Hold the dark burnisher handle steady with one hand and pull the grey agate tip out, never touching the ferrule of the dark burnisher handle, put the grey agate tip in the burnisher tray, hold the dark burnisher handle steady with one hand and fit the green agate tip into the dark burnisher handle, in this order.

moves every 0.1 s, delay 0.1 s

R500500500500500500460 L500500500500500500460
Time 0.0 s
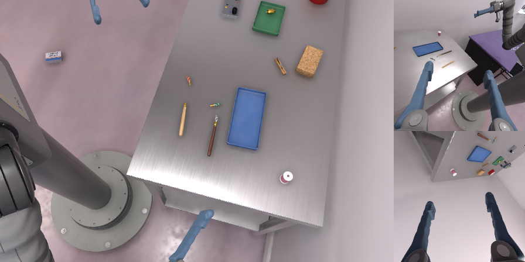C569 R520663252562550561453462580124e426695213 L454657393545546424417489445124e350662454

R500505508497497501460 L503504496500499500460
R500514520493493502460 L508510491500497501460
R499522533488489504500 L514519484500495502500
R499528541484486505460 L520526478501494503460
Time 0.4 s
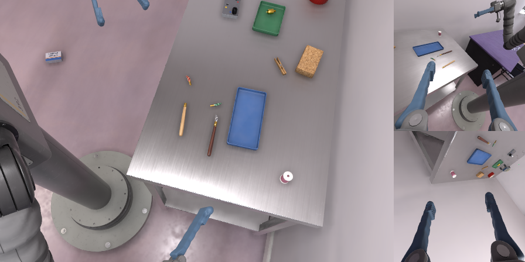C569 R520665255559553561450465579115e426694212 L456659392546546424418489443103e350662454

R498531545482484505460 L524531474501492503460
R499533547482484505460 L526533472501492503460
R498533548482483505460e534476483 L526534471501491503461
R498533548482483505460 L526534470501491503500
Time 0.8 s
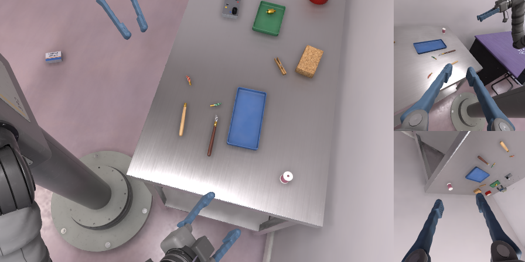C569 R519676271545569558438478575061e434686205 L464669383550549429424486437020e357669451

R498533548482483505465 L526534470501491503500
R498533548482483506500 L526534470501491504500
R498533548482483506500 L526534470501491504500
R498533547482483506500 L526535470501491504500
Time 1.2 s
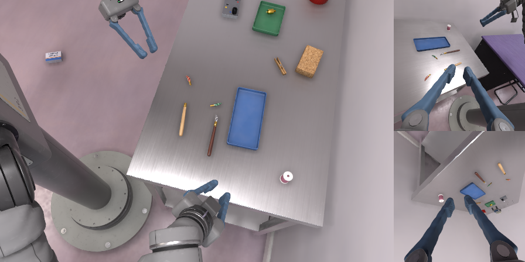C569 R519685284532580551427486567026e445680202 L471679375554551433430484431020e362674447

R498532546482484505500e568461508 L526534471501490503500
R499532545482484505500e569464518 L526534471501491503500
R499531543483484505500e567472529 L525533472501491503500
R500530541483485505500e562483539 L525532472501491503500
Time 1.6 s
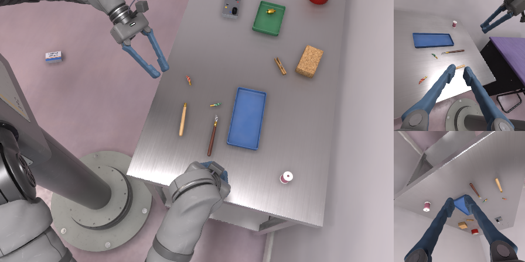C569 R518695299519590539417494555026e466667203 L479689367558554439437482424020e369681441

R500529541483485505500e556495549 L524532473501491503500
R500529544483484505500e553500558 L525533472501491503500
R500530546483483505500e551497563 L525533472501491503500
R500530547482483505500e549492566 L525533472501491503500
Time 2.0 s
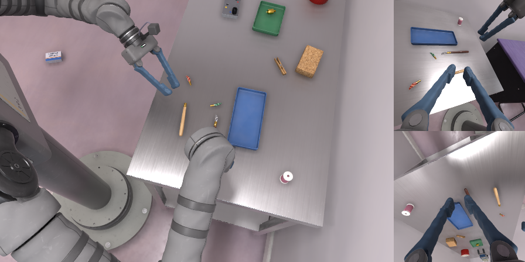C569 R517705313508597522408498540026e488664222 L488700357562557445446480418020e378689431

R500530545482483504500e546486567 L523531473501492503500
R500528543483484504500e540483566 L521528476501493503500
R500524535486486503500e532483557 L516522481500494502500
R501515523490491502500 L510514489
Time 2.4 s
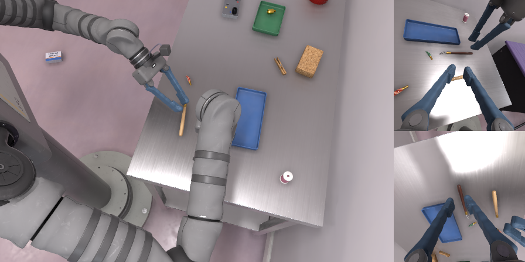C569 R517714327501600504403500524026e501660243 L495709350564559451453479414020e384694422

L505507494
hold
hold
hold
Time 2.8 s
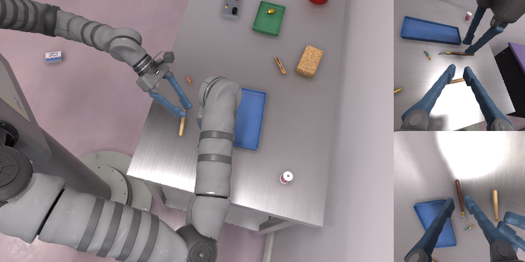C569 R517716329500600499402500520026e503658248 L496711348565559452455479413020e384695420

hold
R499512500e499501498
R499524499e498503497
R499531498
R500530499
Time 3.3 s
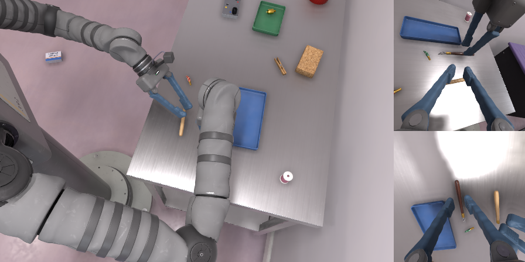C569 R517721329500600499402500520026e503659247 L496711348565559452455479413020e384695420

R500523500
R500518500e498503499
hold
hold
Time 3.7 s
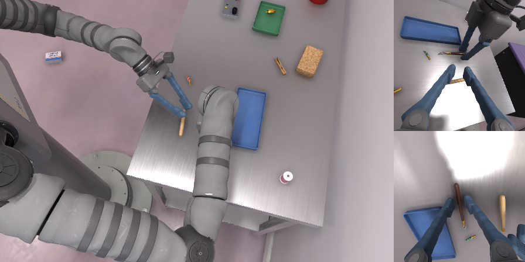C569 R517726329500600500402500520026e502660247 L496711348565559452455479413020e384695420

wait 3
R500507500500500500490
R500507500500500500490
R500507500500500500490
hold
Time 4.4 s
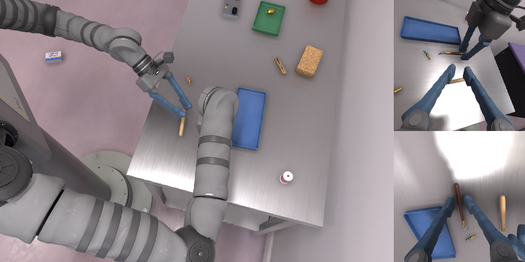C569 R517726329500600500402500520026e502659247 L496711348565559452455479413020e384695420

hold
R500507499500500500490
hold
R500506499
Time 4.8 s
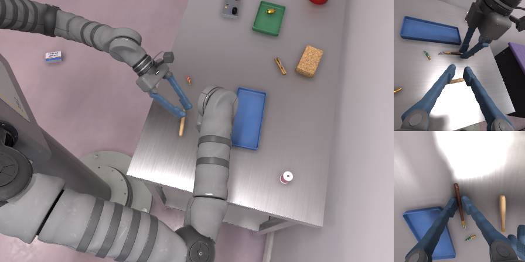C569 R517727330500600500402500520011e502659247 L496711348565559452455479413020e384695420

R500502499500499500500
R501494499500498499496
R502488500502495497500
R503485501504489493500
R504485502505484489500
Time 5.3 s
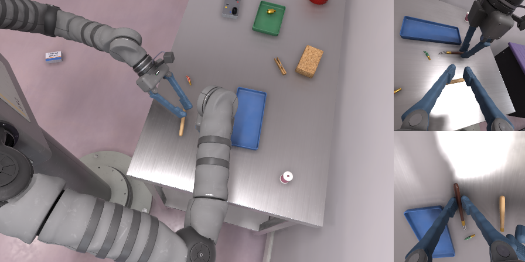C569 R517724329503600502401503515011e503658246 L496711348565559452455479413020e384695420

R504489502506481487500
R505492503507480486500
R504494503507480486500
R505495503507480486500
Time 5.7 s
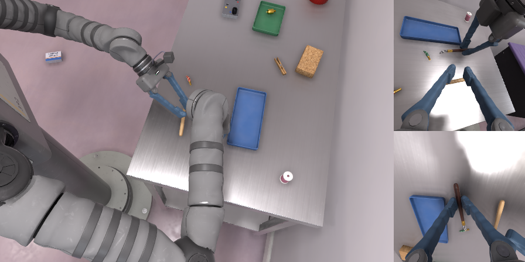C569 R519722330514599509401514498011e502657242 L496711348565559452455479413020e384695420

R504495503507480486500
R505495503507480486500
R504496503507480486500
R504496503507479486500
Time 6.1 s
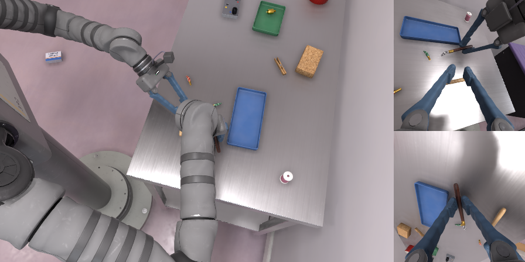C569 R520720331525595520407529479011e500656235 L496711348565559452455479413020e384695420

R504496503507479485500
R504496503507479485500
R504496504507480486500
R504496504507480486500 L501501500
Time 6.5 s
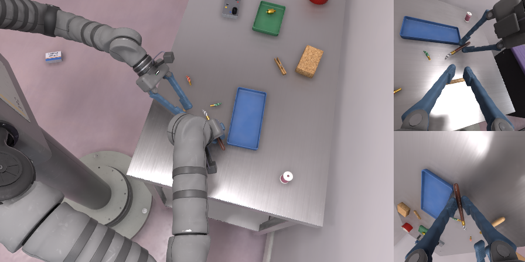C569 R522719332534587535421547461011e496654226 L496711348565559452455479413020e384695420

R504496504507480486500 L503504499
R503496504507479486500 L504506498
R503496503507479486500 L505508497
R503496503507479486500 L505508497
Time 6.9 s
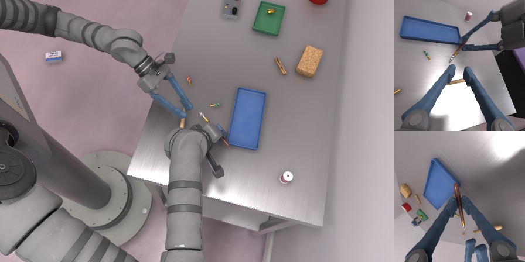C569 R523718333537580547436559451011e493653221 L497712348565559452455479413020e385695419

R502496503507479486500 L505507497
R503496503507480485500 L505506497
R502496503508480486500 L504506498
R502496502506483488500 L504505498
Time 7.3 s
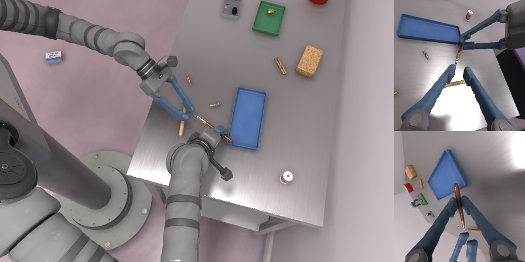C569 R524717334536569562460572443011e489650214 L499715347565559452455479413020e386696418

R501497501504488492500
hold
hold
hold
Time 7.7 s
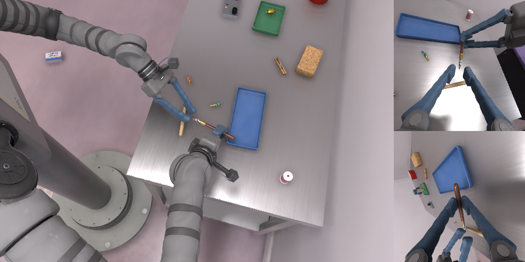C569 R524716335534564568471576442011e487648212 L499715346565559452455479413020e386696417

hold
hold
L509499495
L518499489500500499500
L524499486
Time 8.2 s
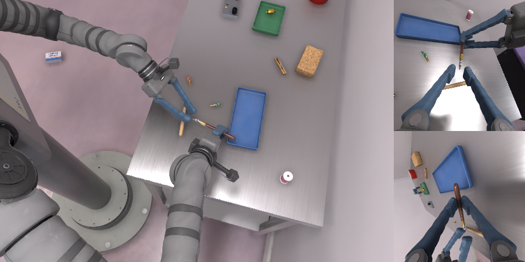C569 R524716335534565568471576442011e487648212 L501715345565559452455479413020e388696416

L522499487
L515499492
L508499496
hold
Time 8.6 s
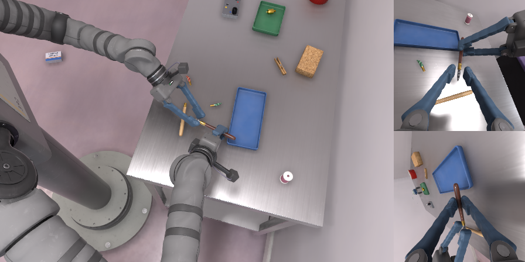C569 R524716335534565568471576442011e487648212 L507715342565558452454479413020e393696413

hold
hold
L500500500500499500480
hold
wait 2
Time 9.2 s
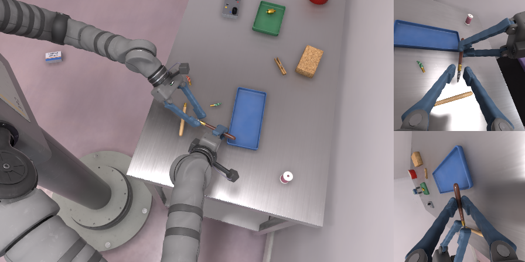C569 R524716335534564568471576442011e487648212 L507715342566558452455479413020e393696412

hold
hold
L499500500
L497500502
L494500503
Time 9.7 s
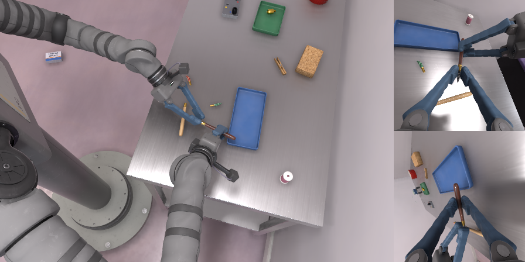C569 R524716335534564568471576442011e487648212 L507715342566558452455479413006e393696412

L492500505
L489501506
L487501507
L488501506
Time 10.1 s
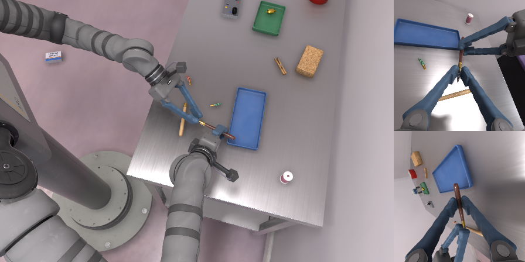C569 R524716335534565568471576442011e487648212 L504715344566558452455479413006e390696414

L492500504
hold
hold
hold
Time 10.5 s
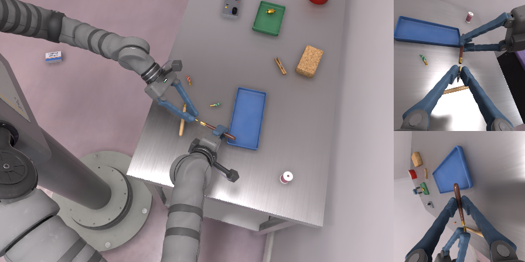C569 R524716335534565568471576442011e487648212 L502715345566558452455479413006e388697415

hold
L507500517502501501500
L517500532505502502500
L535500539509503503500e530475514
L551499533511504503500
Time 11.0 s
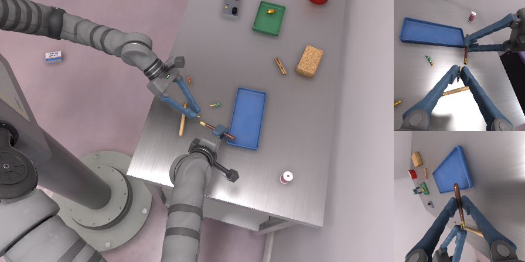C569 R524716335534565568471576442011e487648212 L505715350565560453455481413006e389695417

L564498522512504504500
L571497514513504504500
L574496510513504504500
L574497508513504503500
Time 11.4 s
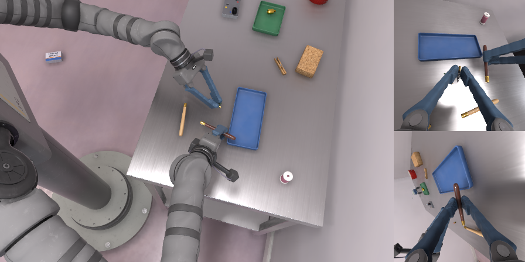C569 R524716335534565568471576442011e487648212 L523715358560568458451489414006e405685417

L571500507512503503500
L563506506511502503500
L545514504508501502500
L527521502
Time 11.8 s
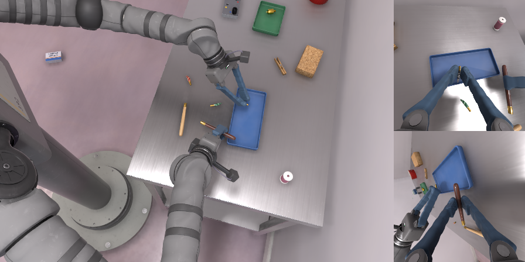C569 R524716335534565568471576442011e487648212 L544715360555575464447497415006e426670406

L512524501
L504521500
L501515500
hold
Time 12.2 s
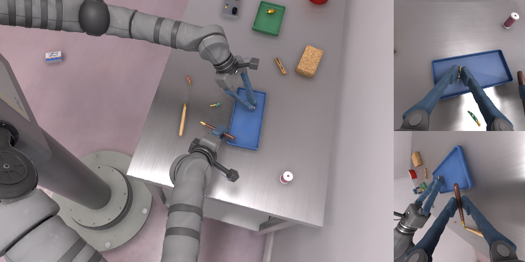C569 R524716335534564568471576442011e488648212 L549722360555576466447499415006e432666398

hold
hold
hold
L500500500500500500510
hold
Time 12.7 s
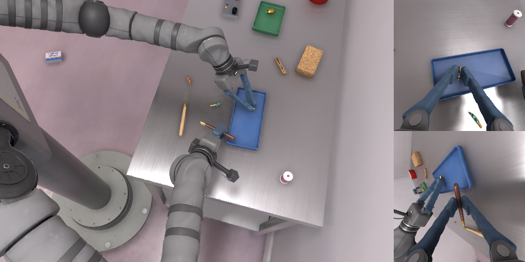C569 R524716335534564568471576442011e487648212 L549723360555577466448500415006e431667398

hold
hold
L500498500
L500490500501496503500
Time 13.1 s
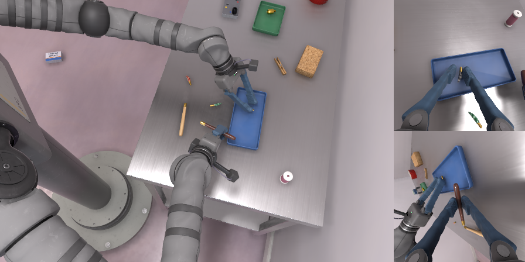C569 R524716335534565568471576442011e487648212 L549723360555577466448500415016e431667398

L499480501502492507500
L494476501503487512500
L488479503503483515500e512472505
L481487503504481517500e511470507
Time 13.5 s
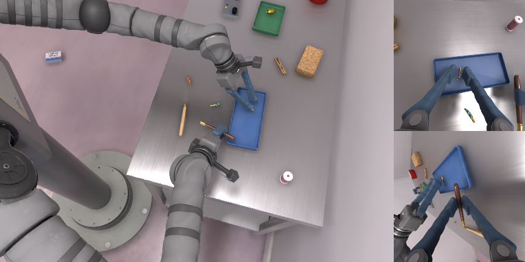C569 R524716335534565568471576442011e487648212 L548718361552581472455498411016e433664398

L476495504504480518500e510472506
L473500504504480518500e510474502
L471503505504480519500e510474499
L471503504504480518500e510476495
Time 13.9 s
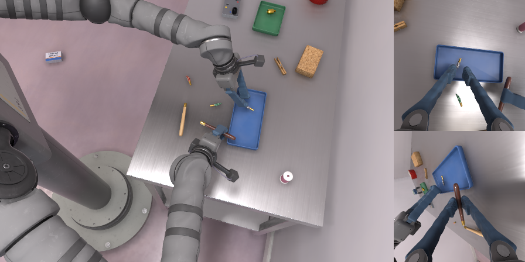C569 R524716335534565568471576442011e487648212 L541716361541590484475494403016e436656400

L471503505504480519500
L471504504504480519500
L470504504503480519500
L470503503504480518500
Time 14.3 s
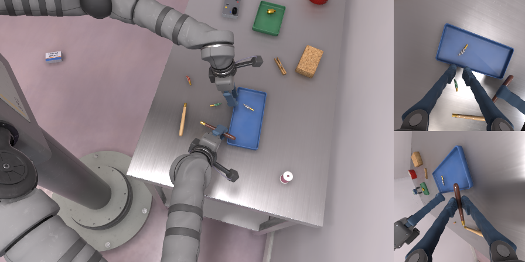C569 R524716335534565568471576442011e487648212 L531717363523597496500495400016e440648397

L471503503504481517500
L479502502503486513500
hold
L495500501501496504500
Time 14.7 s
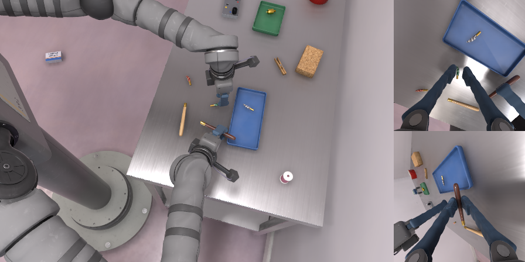C569 R524716335534565568471576442011e487648212 L525718363509600501516499401016e441646394

hold
hold
hold
L499509499500500500496
L498517499
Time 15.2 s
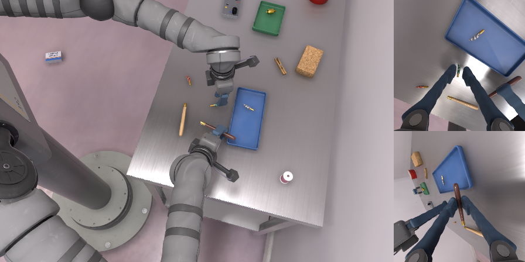C569 R524716335534564568471576442011e487648212 L524718364507600502519500402016e442645393

L497523500
L498522500
L499518500
L500513501500499500500
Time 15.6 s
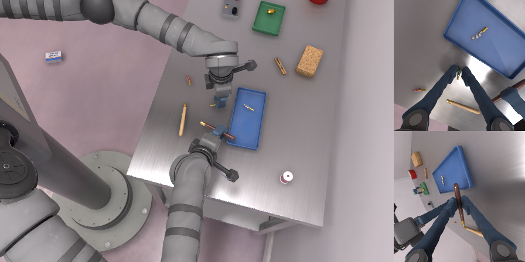C569 R524716335534565568471576442011e487648212 L523724363507600501519500402012e441648392

L499508502
L499504503
L499502505
L499502506
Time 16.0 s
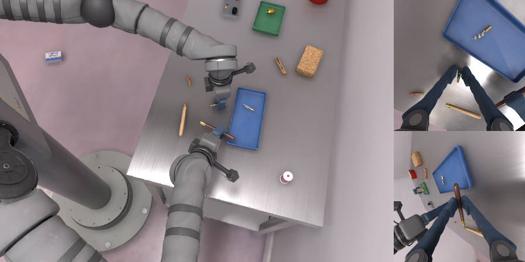C569 R524716335534564568471576442011e487648212 L523726364507600501519500402012e441649391

L499502507
L499502507
L499502506
hold
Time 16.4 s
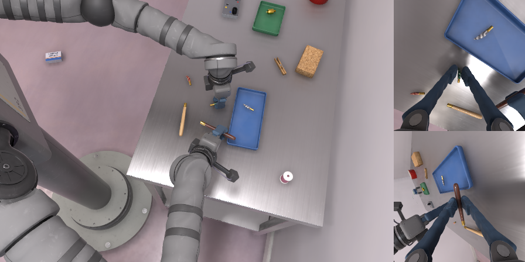C569 R524716335534564568471576442011e487648212 L523726365507600501519500402011e441649392

hold
hold
hold
L499502503500500500494
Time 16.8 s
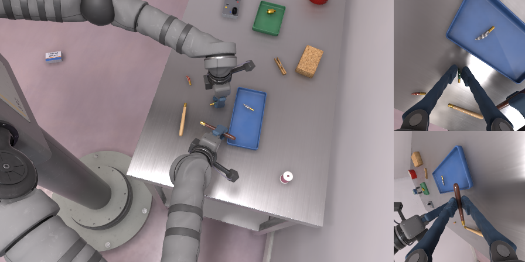C569 R524716335534564568471576442011e487648212 L523726365507600501519500402011e441649393

L499502503500500500494
L500502503500500500496
hold
L500501500500500500497
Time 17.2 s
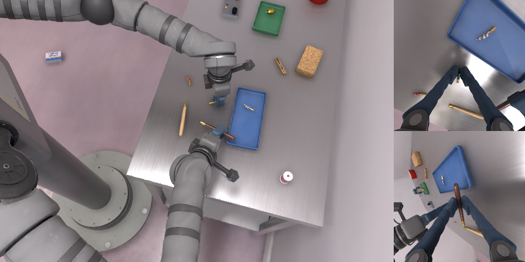C569 R524716335534564568471576442011e488648212 L523727366507600501519500402006e440649393

L500495500
L500487500
L500484500
hold
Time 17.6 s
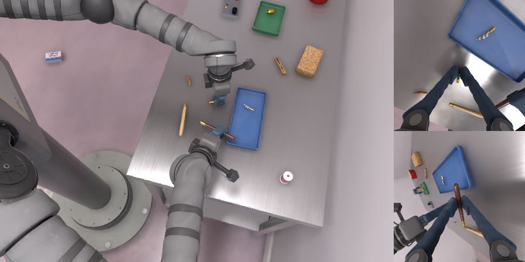C569 R524716335534564568471576442011e487648212 L523725366507600501520500402006e440649394

hold
hold
L500499500
hold
hold
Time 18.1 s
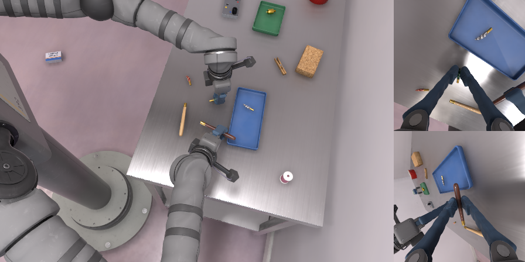C569 R524716335534565568471576442011e487648212 L523722366507600501519500402005e441647395

hold
L500500500499478500500
L500500500497456500500
L500500500496436499500e500502499
L500500500495428499500e500499500
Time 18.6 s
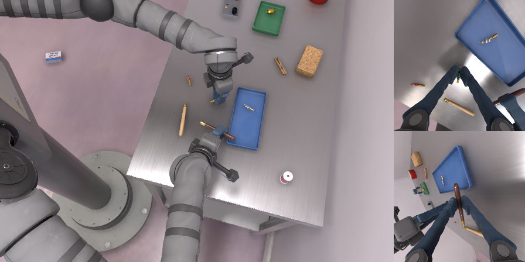C569 R524716335534564568471576442011e487648212 L523722366507600501551498414005e440648394

L500500500495426499500e500499501
L500500500495425499500e500498500
L500500500495424499500e500501499
L500500500495424499500e500499500
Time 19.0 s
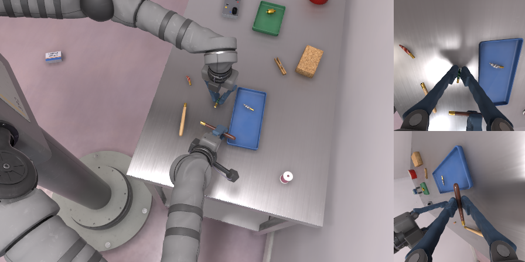C569 R524716335534564568471576442011e487648212 L523722366507600501597494475005e441648395

L500500500495424499500e500501499
L498499499495427499500e499500502
L485497492495441500500e495501516
L468494483495457501500
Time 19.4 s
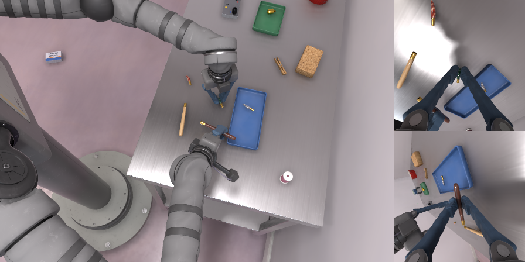C569 R524716335534564568471576442011e487648212 L522722366507600502591493542005e440648394

L451491475495469502500
L441490470495475503500
L437489467495477503500
L440489466495477503500
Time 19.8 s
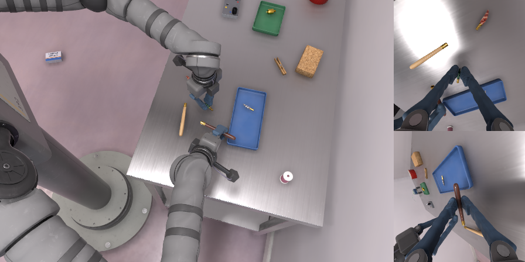C569 R524716335534564568471576442011e487648212 L509720358506600499570496571005e437649404

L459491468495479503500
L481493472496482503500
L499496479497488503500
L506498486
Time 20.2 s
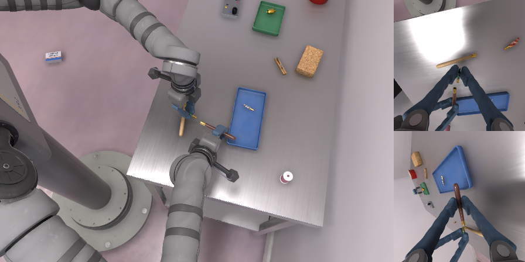C569 R524716335534565568471576442011e487648212 L497717348504600495552502585005e434653408

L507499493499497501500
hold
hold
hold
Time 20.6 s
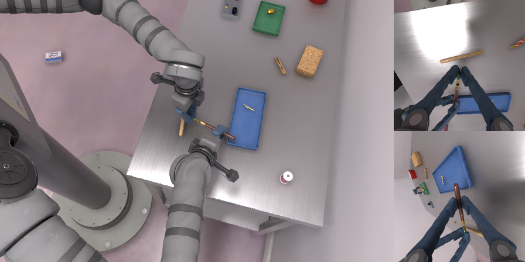C569 R524716335534565568471576442011e487648212 L499717346503600495550503587005e435653406

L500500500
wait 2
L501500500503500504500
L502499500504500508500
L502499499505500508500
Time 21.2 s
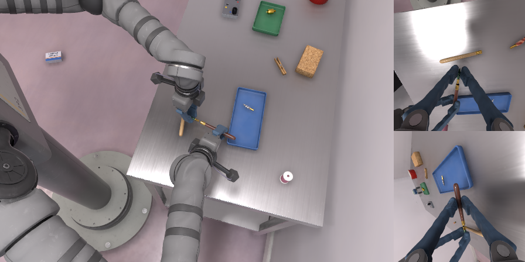C569 R524716335534565568471576442011e487648212 L499717346502600496550503587005e435653405

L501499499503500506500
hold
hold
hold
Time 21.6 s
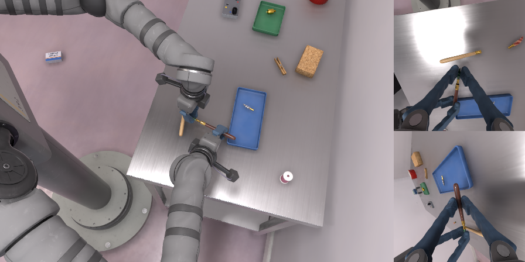C569 R524716335534564568471576442011e487648212 L500716346495600499549503587005e438650400

hold
L502500499
hold
L503500498
L504500498
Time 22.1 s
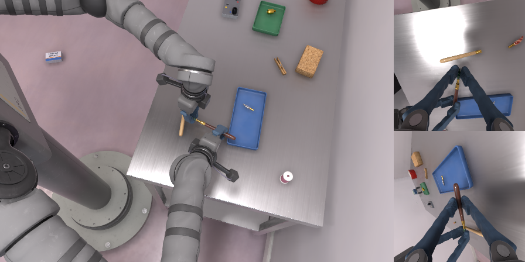C569 R524716335534565568471576442011e487648212 L500717346495600499549503587005e438649400

L505500498
L505500498
hold
hold
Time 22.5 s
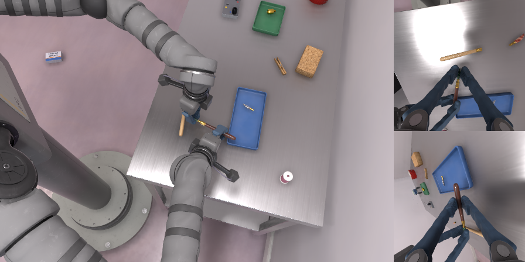C569 R524716335534565568471576442011e487648212 L501717345495600499549503587005e439649398

hold
hold
L501500499500500500506
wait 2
L500499500
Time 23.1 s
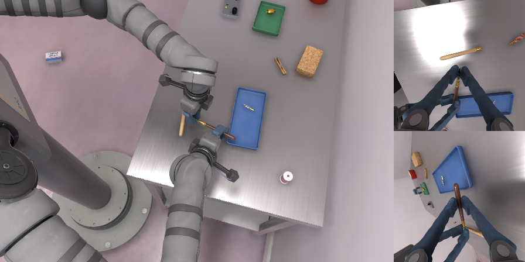C569 R524716335534565568471576442011e487648212 L502717345495600499549503587007e439649398

L499500500
L499501501
L499503501
L499503501
hold
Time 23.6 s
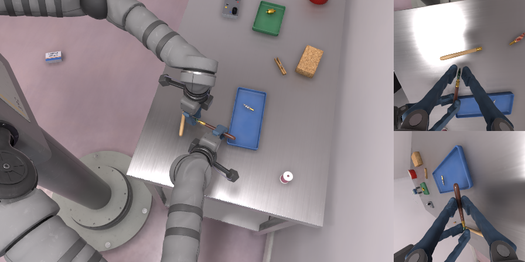C569 R524716335534564568471576442011e487648212 L502717345495600499549503587012e439649398

hold
hold
L500500500500500500488
hold
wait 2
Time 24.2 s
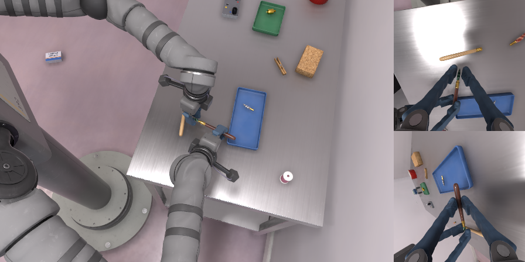C569 R524716335534564568471576442011e487648212 L501717345495600499549503587012e439649398

hold
hold
hold
L503500498
L505500497
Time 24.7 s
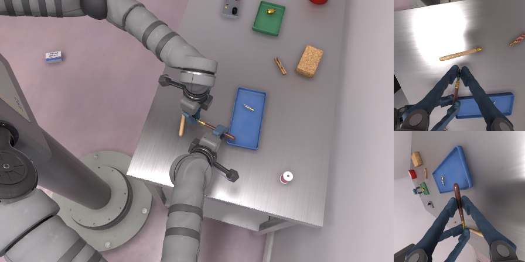C569 R524716335534564568471576442011e487648212 L502717345495600499549503587006e439649398

L507500496
L508499495
hold
hold
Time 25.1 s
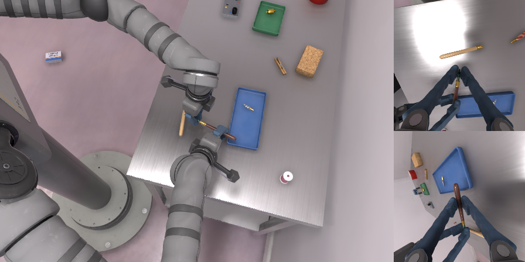C569 R524716334535565568471576442011e487648212 L503717344495600499549504587006e440649395

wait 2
L499500500
L497500501
L497500502
hold
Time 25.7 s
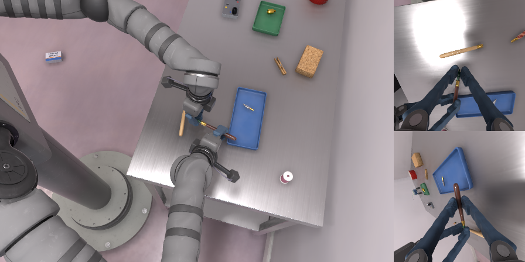C569 R524716334535565568471576442011e487648212 L503717344495600499549503587006e440649395

L499500501
hold
hold
L499500500500500500516
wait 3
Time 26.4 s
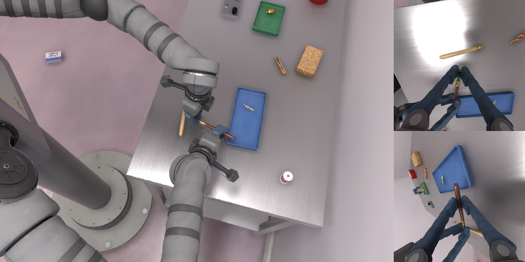C569 R524716335534564568471576442011e487648212 L503717345495600499549503587006e440649396

hold
hold
L499498501
L493491504
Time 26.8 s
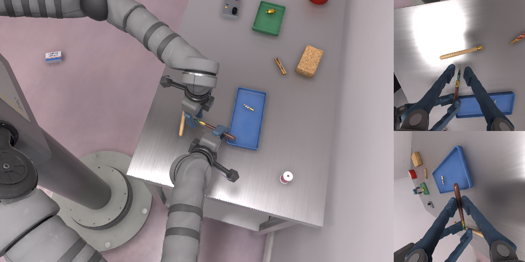C569 R524716335534565568471576442011e487648212 L502717345495600499549503587022e439649396

L484483509499500499500
L470477517495500497500
R500501500500501501500 L456476524491500494500
R499501499498507504500 L446481530485500491500
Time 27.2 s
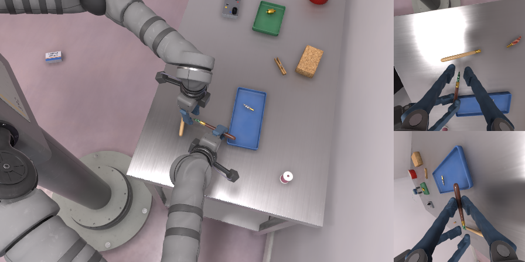C569 R524716335534564568471576442011e487648212 L499713346497600498549504587022e438648403

R498502498496513509500 L439486532481500489500
R497502498494518512500 L437490533479500488500
R497503498493520514500 L436491533478500487500
R497503497493521514500 L440492531479500488500
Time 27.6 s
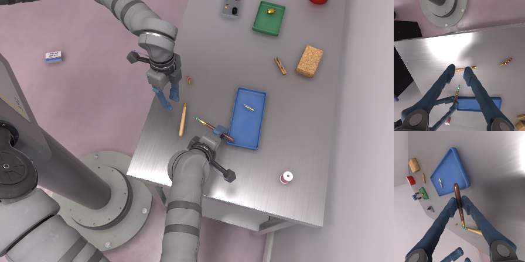C569 R523717334536569563460573444011e488650213 L482708355508598481550512586022e419657427

R497503497493521514500 L446493528481500489500
R497503496493522515500 L462495519487500492500
R496503497492521515500 L478498511492500496500
R496503496492522515500 L491499504
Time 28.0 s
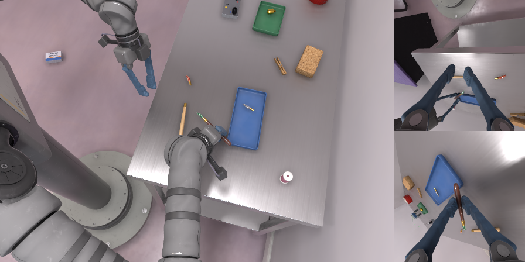C569 R523717333537578550439561450011e491653219 L465706364520590462553522582022e392668442

R496503497492521515500
R496503497493521515500
R496502497493521515500
R495503496493521515500
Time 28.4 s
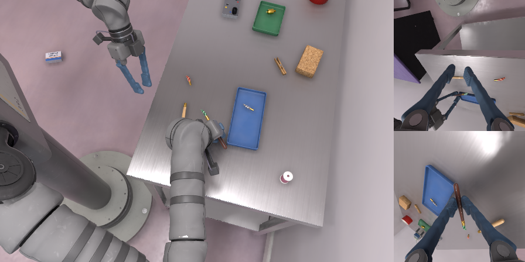C569 R521718332534587535420546462011e495655226 L463706365522589459553524581022e387669444

R495502497492522515500
R495503497492522515500
R495503497492521515500
R495503497493521515500
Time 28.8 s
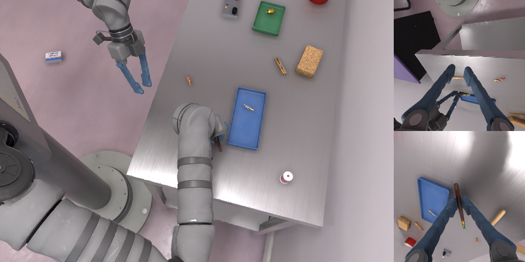C569 R520719331526594521407530479010e499656234 L463706365521589459553524581022e387669444

R495504497493521515500
R495504497493521515500
R495506497493521514500
R495508497493520513500
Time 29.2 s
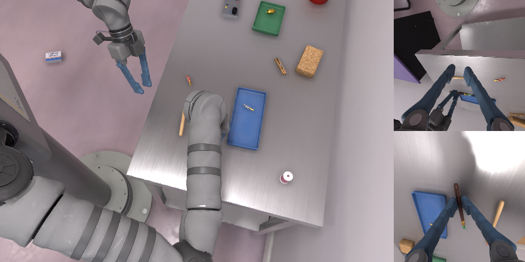C569 R518721330512599508401512501010e502657243 L463706365521589460553524581022e387669444

R495512498494517512500
R496515498496512508500
R498515499
R499512499499503502500
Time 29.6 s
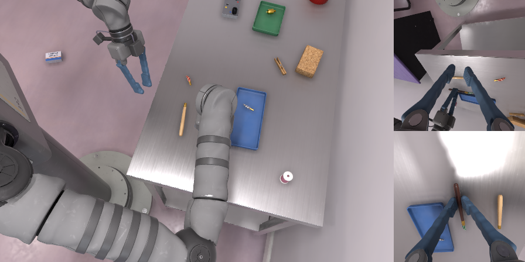C569 R517723329502600501401501517010e503658246 L463706365521589460553524581022e387669444

hold
hold
hold
hold
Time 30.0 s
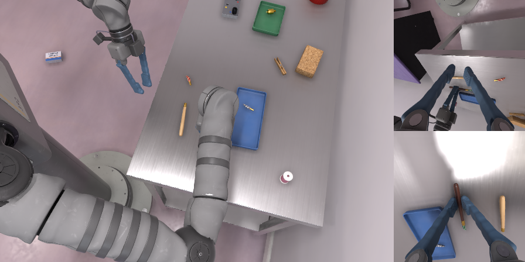C569 R517726329500600500402500519010e502660247 L463706365521589459553524581022e387669444

R500500500500500500515
hold
hold
hold
hold
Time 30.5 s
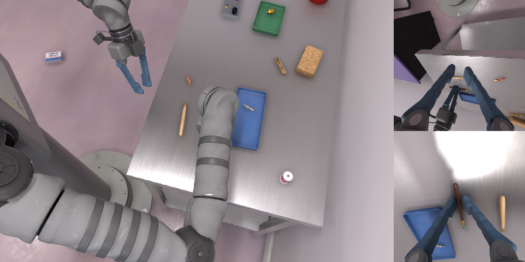C569 R517726329500600500402500519023e502660247 L463706365521589459553524581022e387669444

hold
R501499500
R501490500
R500478498501500500500
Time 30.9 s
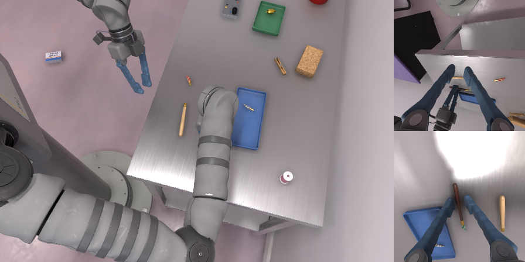C569 R517726329500600500402500519025e502660247 L463706365521589459553524581022e387669444

R498465491505500499500
R496459481511500498500
R495460471517500497500
R493465464521500496500
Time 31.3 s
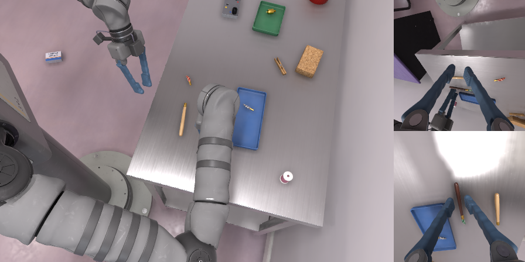C569 R517718327501600504402500519026e502656242 L463706365521589459553524581022e387669444

R492469461522500496500
R492472462521500496500
R493479473516500497500
hold
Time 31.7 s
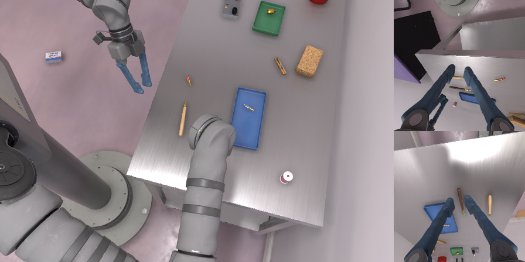C569 R515707315505596528402500520026e489646213 L463706365521589459553524581022e387669444

hold
R500498498
hold
hold
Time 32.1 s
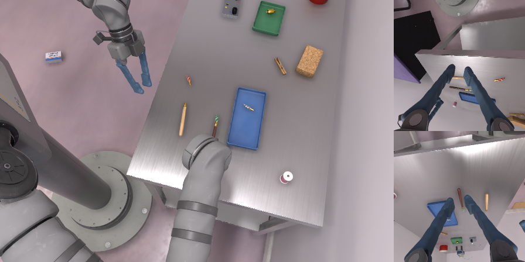C569 R514705312506594534402500520026e487644210 L463706365521589459553524581022e387669444

hold
hold
hold
hold
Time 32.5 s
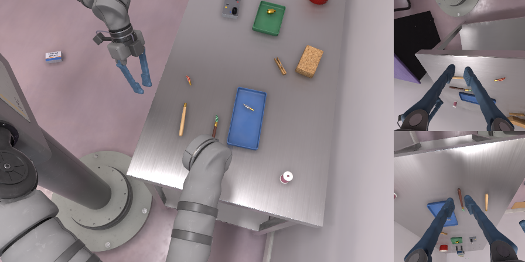C569 R514705312506594534402499520026e487644210 L463706365521589459553524581022e387669444

hold
hold
hold
hold
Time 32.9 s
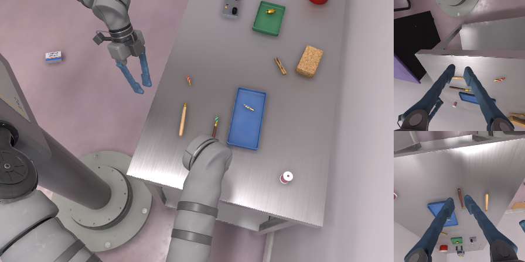C569 R514705312506594534402499520026e487644210 L463706365521589459553524581022e387669444

done
